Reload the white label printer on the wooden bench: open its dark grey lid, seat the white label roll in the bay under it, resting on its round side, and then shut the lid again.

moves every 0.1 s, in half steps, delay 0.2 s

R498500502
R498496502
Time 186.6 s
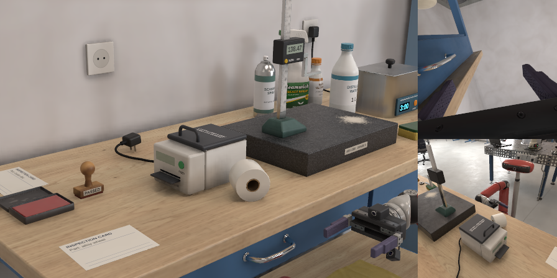C517 R574644531424507435565498424110e675644504

R498484502e500484500
R500470500e500468500
R500456502e500456500
R498446502e500456500
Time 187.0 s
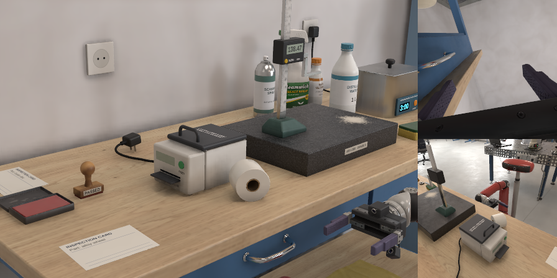C517 R574640531424507435565498424110e675641504

R498448502e500456500
R498454500e500456500
R498456502e500456500
R498458502e500456500
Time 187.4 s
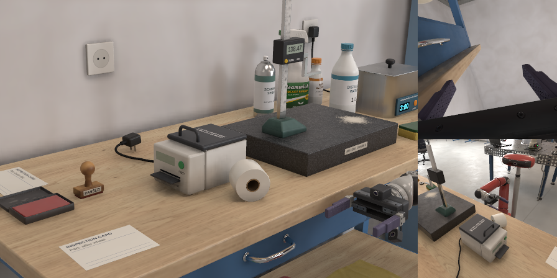C517 R574630531424507435565498424110e675632504

R498458502e500456500
R500456502e500456500
R500458502e500456500
R498470502e502458500
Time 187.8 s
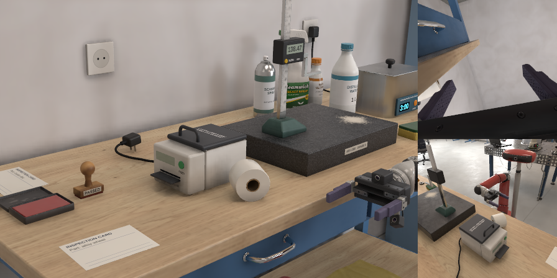C517 R574621531424507435565498424110e675623504

R498486502e502474500
R498496502
hold
R498498500
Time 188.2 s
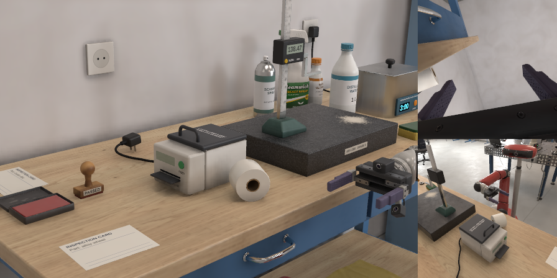C517 R575617531424507435565498424110e675617504

hold
R498498502
R483492504512496499500
R465484507526492499500
R447478511543488496500
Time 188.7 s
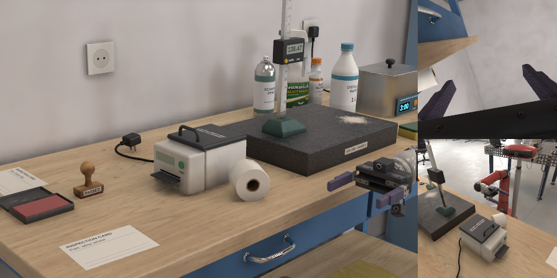C517 R574616531425509434566500425110e674616505

R438476514553484497500
R434474518560482498500
R436474518562480498500
R440476518563480496500
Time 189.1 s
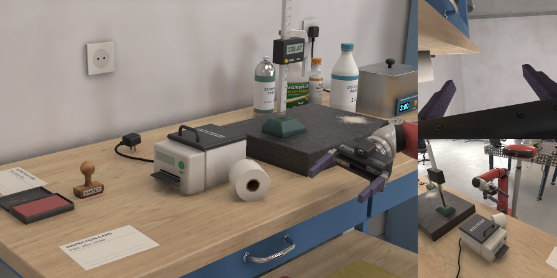C517 R562611534433534435574524437110e662608513

R442478518563482496500
R444478519564482498500
R446476519564482498500
R446476521562482498500
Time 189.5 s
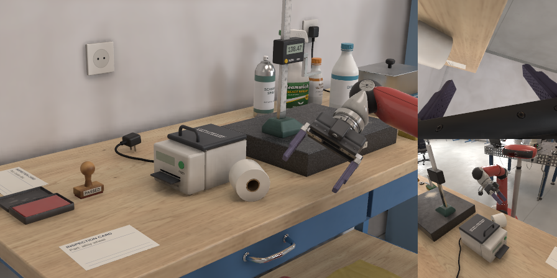C517 R550607538442564449582545464110e647602518

R448476521562482498500
R448476523562480498500
R448474523565480496500
R447472525565482496500
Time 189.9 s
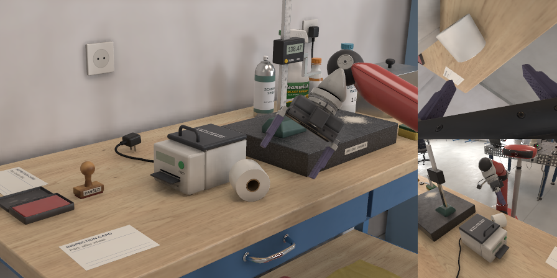C517 R539601542449583475585552499110e633600521

R448470523562482498500
R445468525562482498500
R441466524564482498500
R439464526564480498500
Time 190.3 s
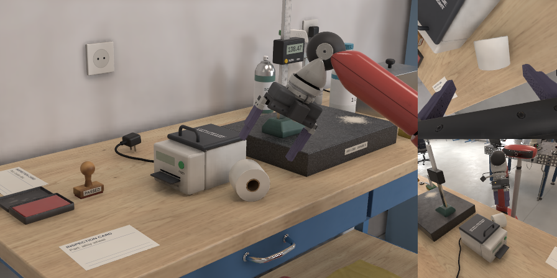C517 R528595547453588508584542533110e620599523

R437460526564480498500
R435458526562482498500
R433456524559484498500
R442462520548486499500
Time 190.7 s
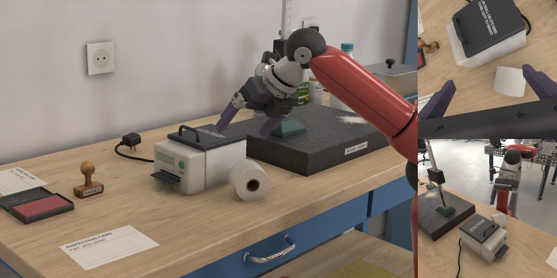C517 R514588552451578540578519559110e607600523

R456470518536490499500
R477480512522494502500
hold
hold
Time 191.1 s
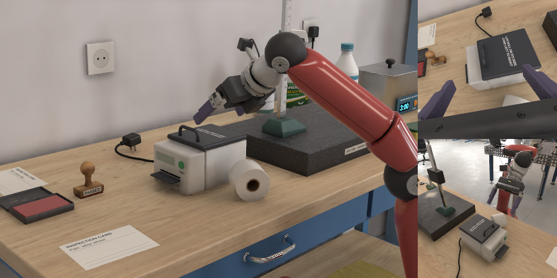C517 R504581555448565556573500568110e599602522

R502500502500500500500
R500500504500500500460
R489510515500500500460
R473522528500500500460
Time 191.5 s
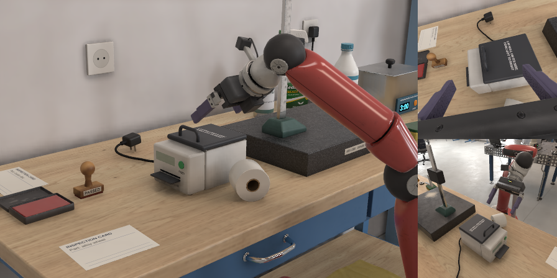C517 R504581555448564556573500568108e599602522

R458534540500500500460
R451538548500500500460
R458536544498502500464
R466530537
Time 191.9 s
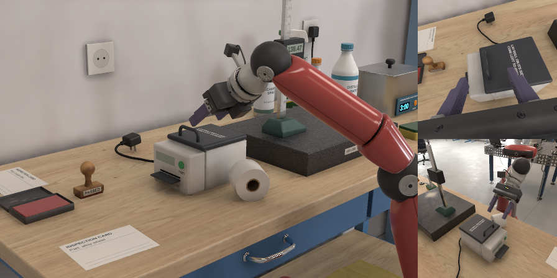C517 R496588562448564556573500568050e595603524

R475526528500500502500
R482524522
R490516515
R497506508
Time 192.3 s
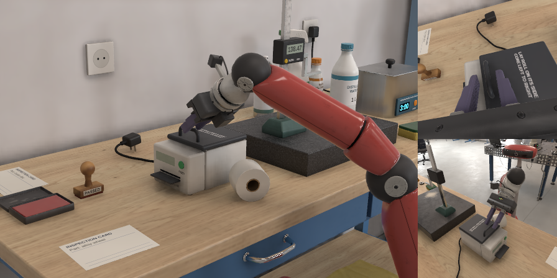C517 R490594568448564556573500568028e592604525

hold
R502498500500500500479
hold
hold
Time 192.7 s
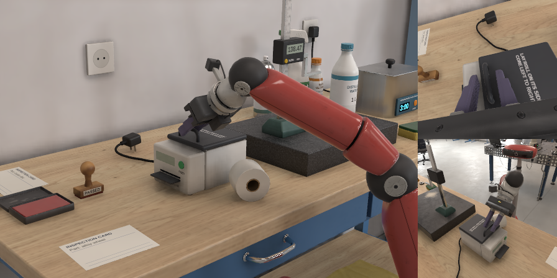C517 R489595569448564556574500568023e592604525

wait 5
R504496502
hold
hold
hold
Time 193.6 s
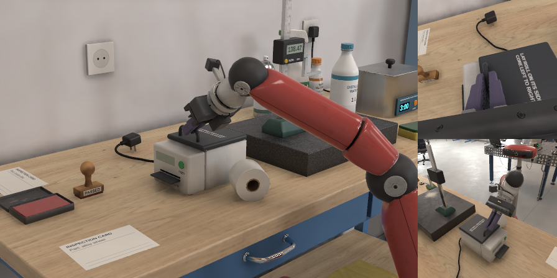C517 R489595569448564556573500568008e592604526

R507482507495500508500
R513464511489500515500
R520446518482500522500
R528440525479500526500
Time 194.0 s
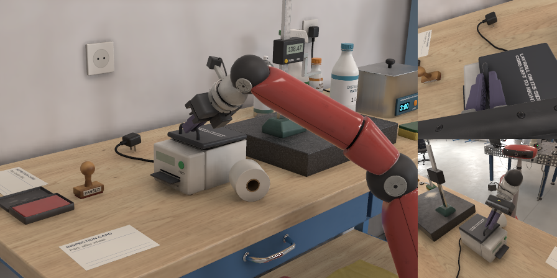C517 R490590570444564553573509568008e593604526

R537438534479502528500
R542440538477502528500
R548450543477500528500
R552456547477500528500
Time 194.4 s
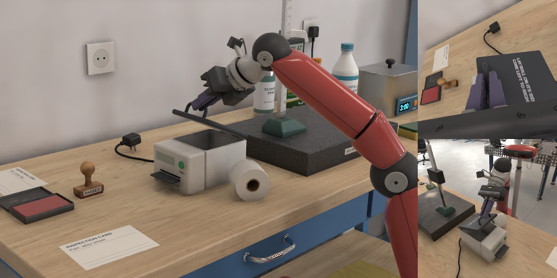C517 R497578576432559543569534564008e596603530

R555466550477502528500
R555476552475502528500
R557486554475500528500
R557496554475500526500
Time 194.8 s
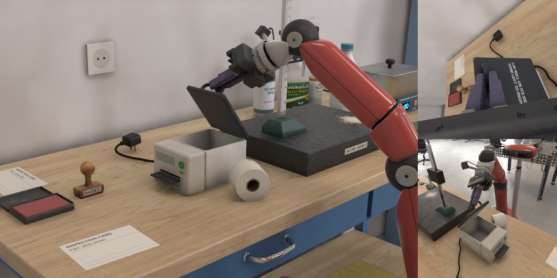C517 R506571584422551535562555556008e606601531

R555504552475500526500
R551512549478500524500
R544514540482500520500
R531514529487500515512
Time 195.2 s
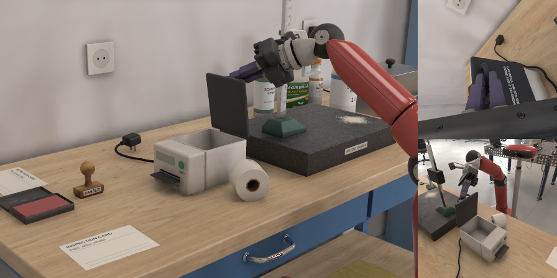C517 R517571594413541527549575545008e616600529

R517508516
hold
hold
hold
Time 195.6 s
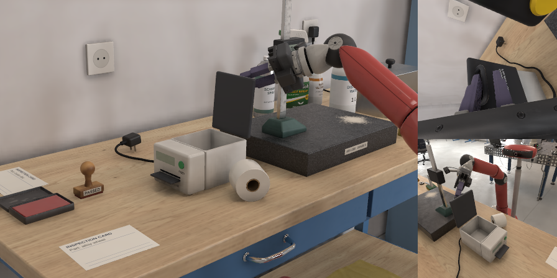C517 R521573598410537525544580540020e619599527

hold
R523492490
R546484478
R569482456
R572492439500500498540
R556510421505506490540
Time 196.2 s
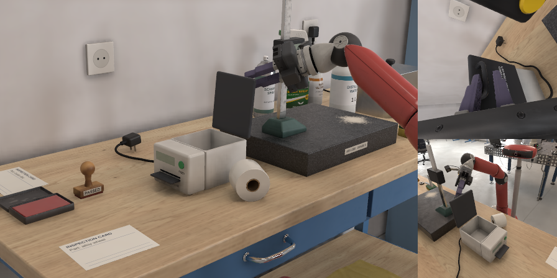C517 R527571595410537525544580540020e624599522

R528530414508514483540
R500542418510520475540
R487548424513522473540e510508443
R481548428515522471540
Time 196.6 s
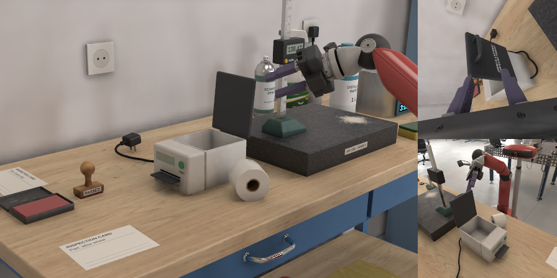C517 R536575579415543532553575540058e636601509

R479550428515522471539
R481548430513522471500
R483548430513522471500
R483546430513522471500
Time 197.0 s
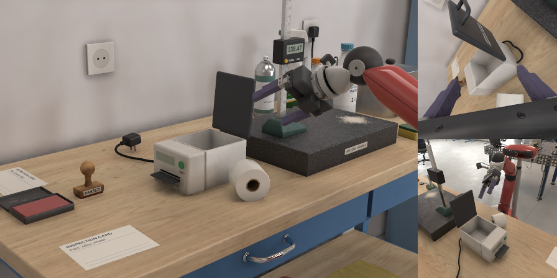C517 R532585564432554549572558537107e634603499

R481546430513522471500
R482544432513522473500
R484542434512520475500e458506476
R489532447510516481500
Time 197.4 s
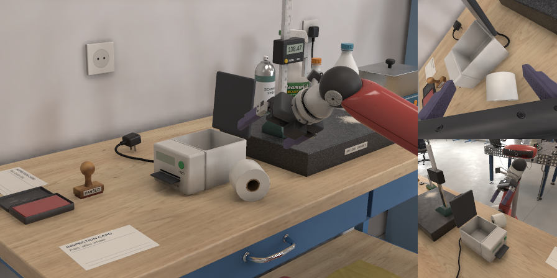C517 R529594549453560564588538529110e628603494

R492524461506512484500
R496512482
hold
R502500502500500500500
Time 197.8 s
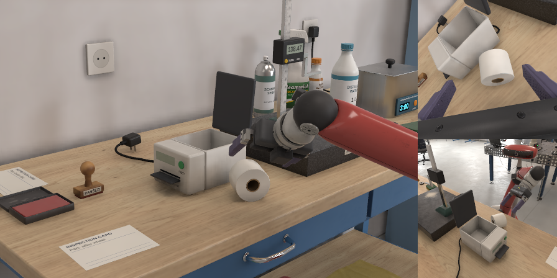C517 R526601538469561573595524521110e622604491

hold
hold
R498514516496498500487
R495530530492498499500
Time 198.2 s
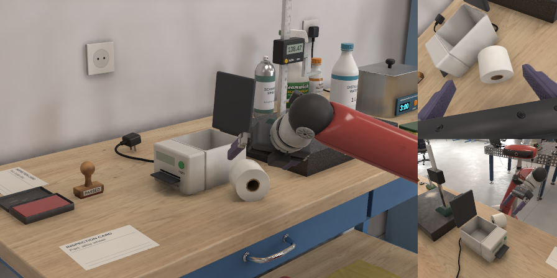C517 R526601538469561573595524520110e622604491

R492544545488500497500
R489552549488498497500
R492550545490498499500
R493542535494498499500
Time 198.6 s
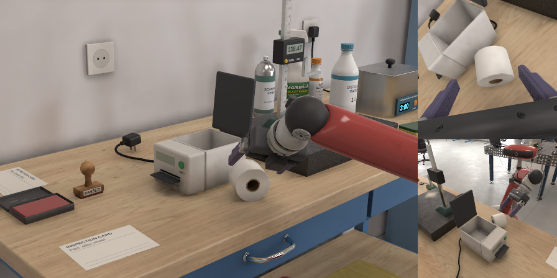C517 R524608544469566569595524520097e622603495

R495536526496500500500
R498530520
R501518512
hold
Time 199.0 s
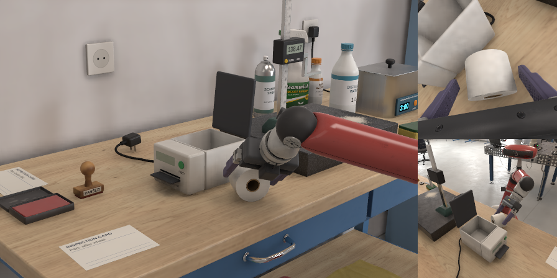C517 R523617551469569566595524519097e622603496

hold
R502498500500500500474
hold
hold
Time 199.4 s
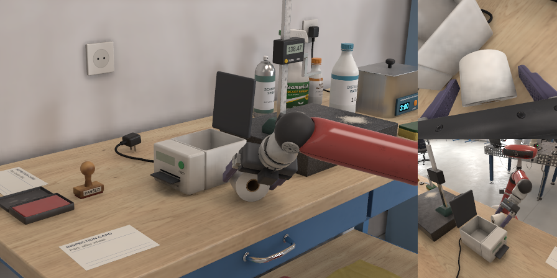C517 R523618552469569566595524519097e622603496

hold
hold
hold
R502500502500500500494
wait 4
R500474502500498500500
R498444504502494498500
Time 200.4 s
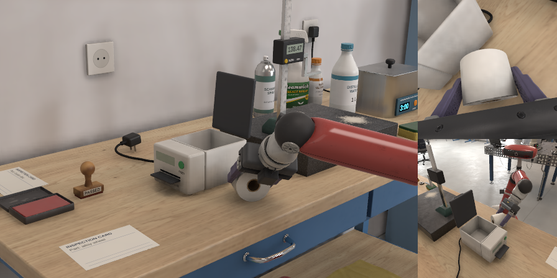C517 R523618552469569566595524519076e622603496

R497414506505484494500
R493398511507476491500
R482398522507470489500
R468412541509468489500
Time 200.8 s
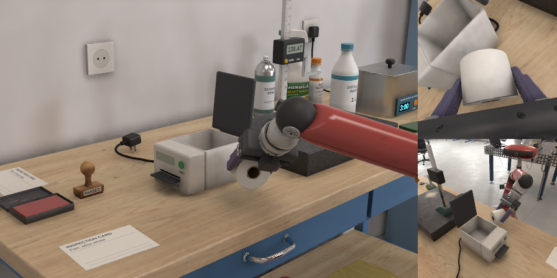C517 R522606552466568565594521527076e620601504

R454440564509466489500
R440464579509466489500
R431486586509466489500
R432496580509468489500
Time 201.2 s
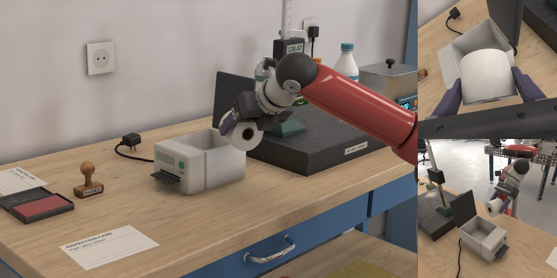C517 R514590562458568560586510549076e608601531

R450498563509476491500
R466498545507484495500
R484496523
hold
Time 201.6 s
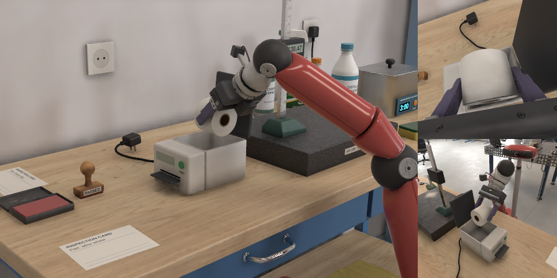C517 R502590577452569554575501566076e596606544

hold
hold
hold
R502498500500498500500
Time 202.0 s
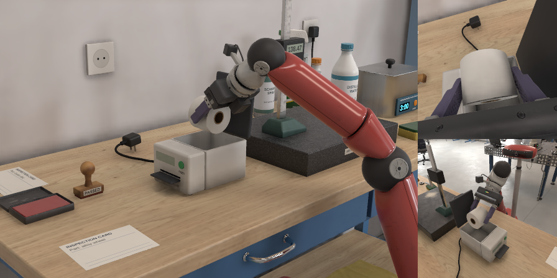C517 R500589579451568554574500567076e595606544

R502514500496498498500
R502538500491500491500
R502564498485500487500e502504522
R504580498480500482500e501508528
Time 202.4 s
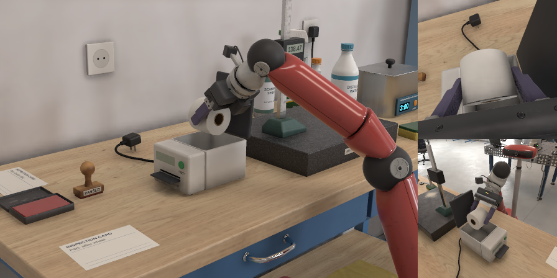C517 R500595579453572551574500568076e596606545

R506578501480500482500e499508526
R504562498483500484500e496506520
R502546496489500489500e496506516
R502538498491500493500
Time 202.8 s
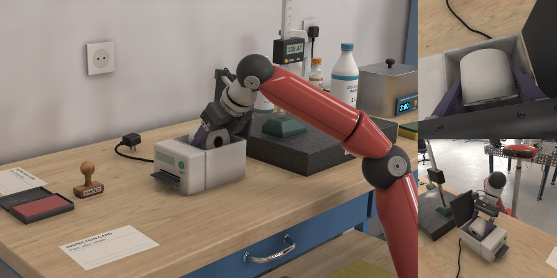C517 R501608579462582542573500568076e596608550

R502530498494500495500
R502518498
R502510498
R504504500498500500500
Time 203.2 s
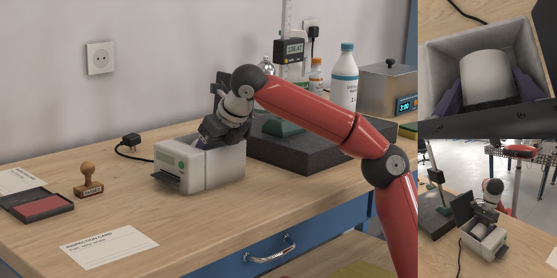C517 R500615578465585538574500568075e597608552

R502502500498500500510
R502502500498500498508
hold
hold
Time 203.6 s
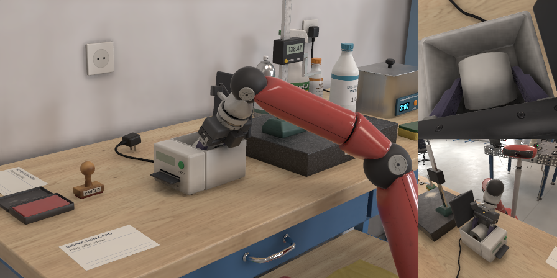C517 R501616578465586538573500568083e597608552

hold
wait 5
R502472500507500507500
R502442500513500513500
R505412494518500518500
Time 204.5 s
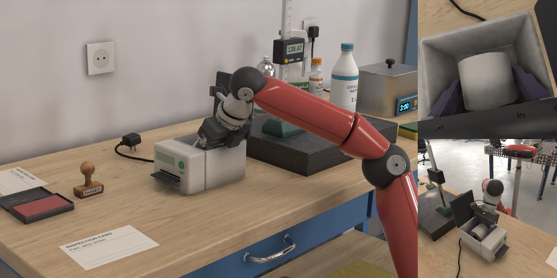C517 R500616578465586538573500568083e597608551

R509398491520502524477
R527398472515502530500e540478460
R548408460505502531500
R556410459497502528500
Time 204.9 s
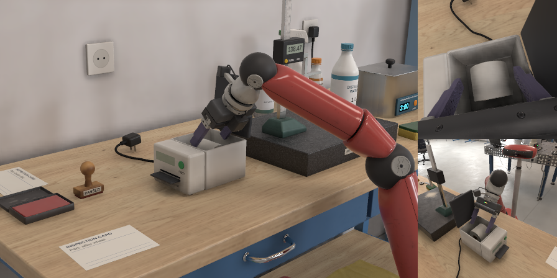C517 R502598577454574548574502567070e601605544

R553406471490502523500
R554410483484500523500
R555422495482500524461
R548448501484502523500e533494493
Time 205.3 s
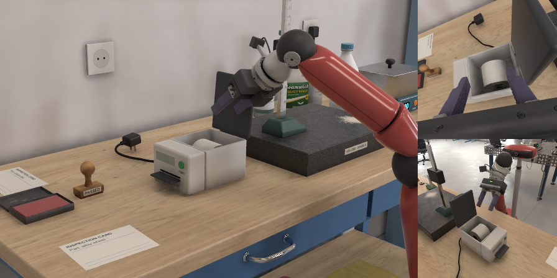C517 R512578569441566546573518566060e608602537

R532476503486502517500e536494498
R521494508489502511500e540496500
R520496506491500511500e539498508
R522496506491500513500e542502522
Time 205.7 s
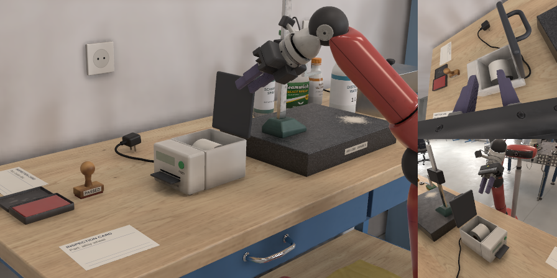C517 R521570569432562540570536562021e615600536

R529500511486502517500
R537504514484502521500
R542504518481500526500
R544504524479500530500
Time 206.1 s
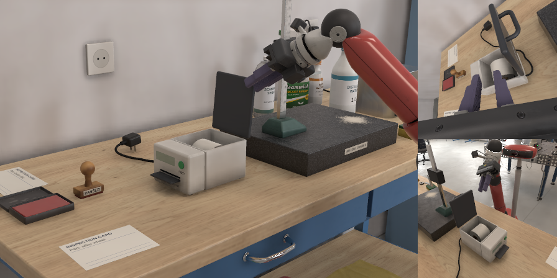C517 R525570571427558536566548558021e627602543

R543502534477502530500
R538500546477502528500
R527498549479500526500
R520498544484500521500
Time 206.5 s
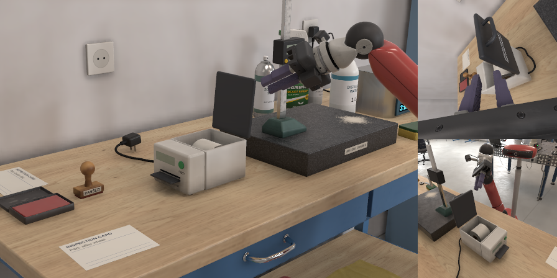C517 R534570577416546529554568549021e644608555

R511498527489500513500
R505498511
hold
hold
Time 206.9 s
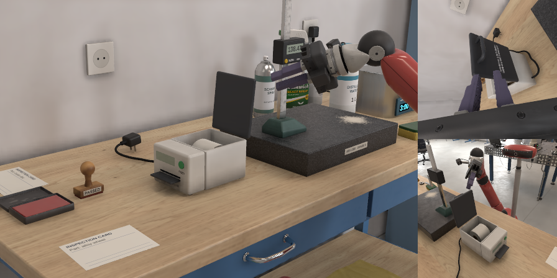C517 R538570585411537525545580541021e649611560

hold
hold
R498500500
R496500500
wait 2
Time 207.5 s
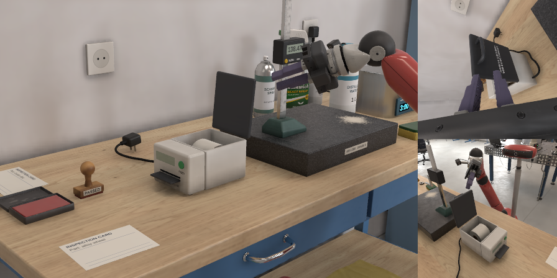C517 R538570585411538525545580541021e649611560

hold
R483502514
R465502533
R450504543
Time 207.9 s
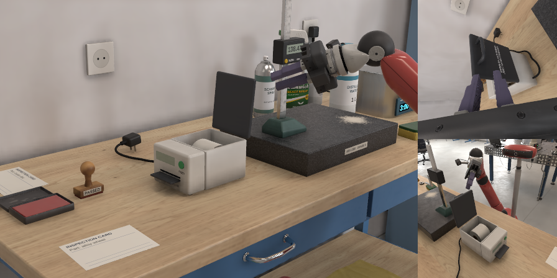C517 R536570587411538525545579541021e648611560

R447504545
R452506536
R459508526
R466508519
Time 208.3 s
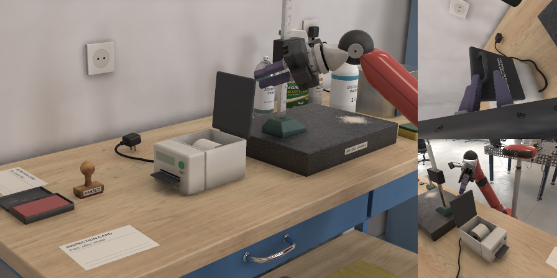C517 R526571595411538524545580541021e638610563

R471508513
R482506504
R494502499502500500500
hold
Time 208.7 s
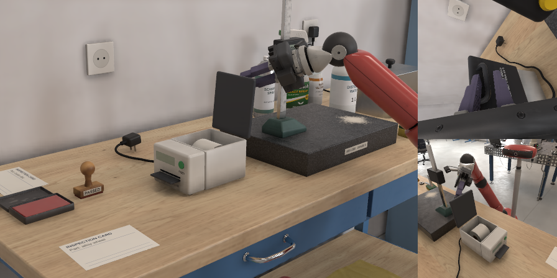C517 R520573598411538524545580541021e633610564

R502498498500500500487
hold
hold
hold
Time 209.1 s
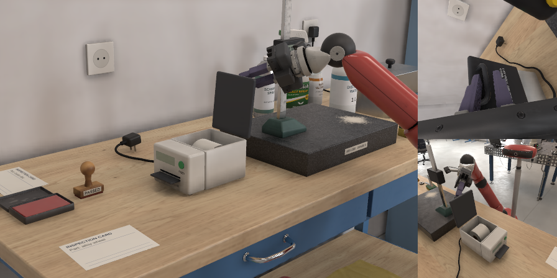C517 R520573598411538525545579541008e633610564

R500500498500500500497
hold
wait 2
R487496489507500495500
R474492475513500487500
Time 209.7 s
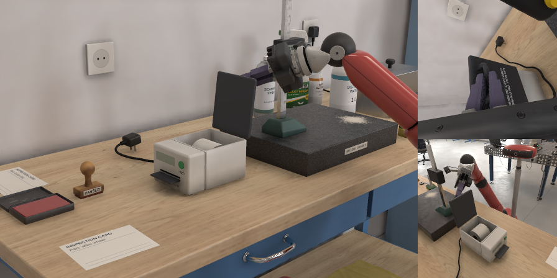C517 R520573598411538525545580540007e633610564

R458490462520498482500
R448492453522498476500
R445500448525498474500
R443508448525498474500
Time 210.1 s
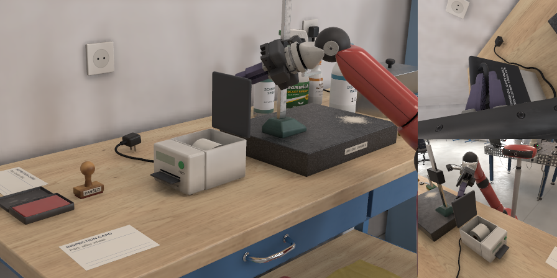C517 R515571593415544529553571548008e621606558

R446518453523498474500
R448524453523498472500
R452532457523498472500
R456540460523498472500
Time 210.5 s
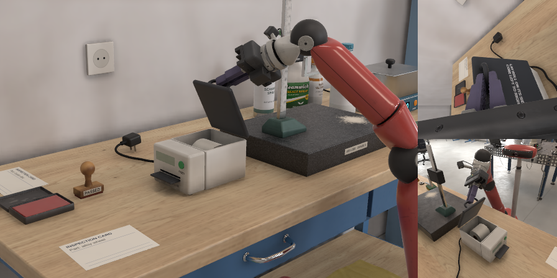C517 R504573582424553537564551558008e605605550

R461546464523498474500
R465550466521498474500
R470554473521498474500
R474554477519498474500
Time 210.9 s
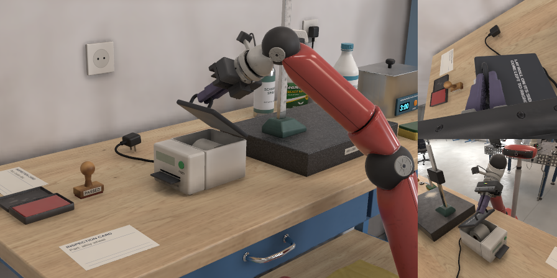C517 R495581574435560546571527565008e594607545

R483546484516498479500e478508500
R489534491511500485500e488506503
R494520495505500492500
R496512498502500496500
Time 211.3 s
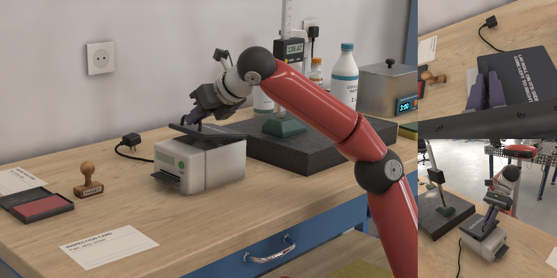C517 R490591570445564554574505568008e590608544

R498506500
R500504500500500498500
R500502502
R500502502500500500500
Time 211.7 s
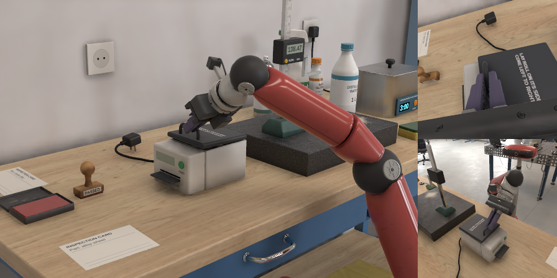C517 R489594569448564556574501568007e590608544

R500500502
R500500502500500500500
R500500502
R500502502
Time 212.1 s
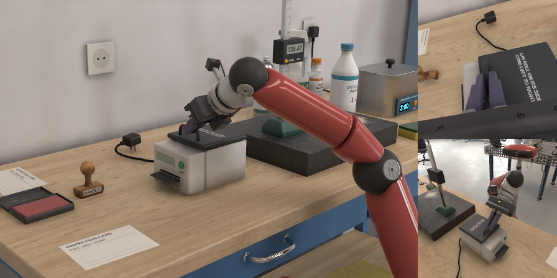C517 R489595569448564557574500568007e590608544

R500502502500500500500
hold
R500502502
R500502500500500500519
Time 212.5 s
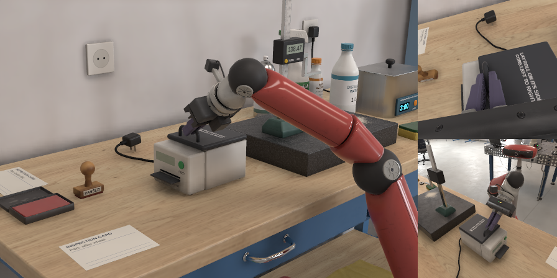C517 R489595569449564557574499568007e590608544

hold
R500502502
hold
hold
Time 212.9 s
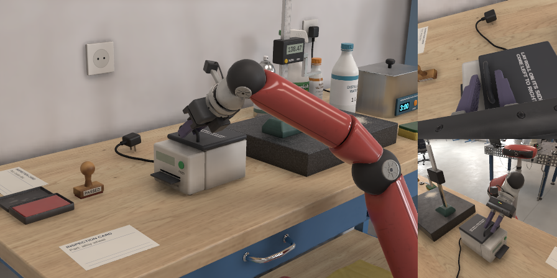C517 R489596569449565557574498568026e590608544

hold
R502498500
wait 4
R504498500
R506498503
hold
hold
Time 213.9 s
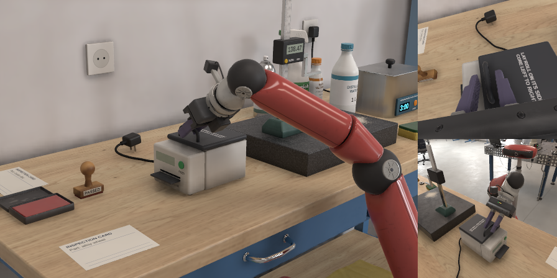C517 R489596569449564557574498568026e590608544

hold
R511482489
R524464476500500500540
R540450458500500500540
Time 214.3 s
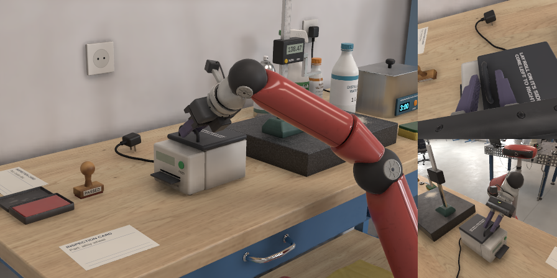C517 R490595568449565557574498568026e590608544

R551448447500500500540
R558450439500500500540
R558456443500500500540
R547468454500500500534
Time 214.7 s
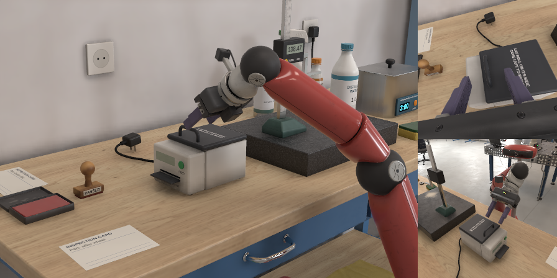C517 R499584558449564557573498568076e593605537

R533476469
R517488486
R506496497
hold
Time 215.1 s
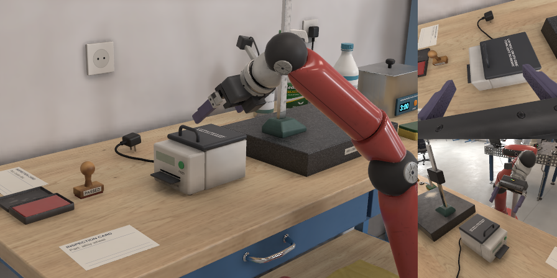C517 R506579551449564557573498568110e595604533

hold
hold
hold
hold
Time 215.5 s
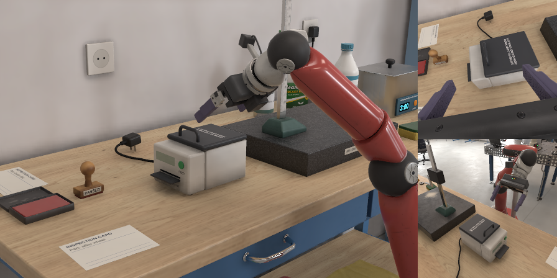C517 R506579550449564557573498568110e595604533

hold
hold
hold
hold
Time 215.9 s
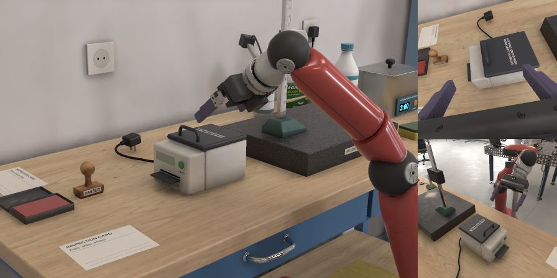C517 R506579550449564557573498568110e595604533

done
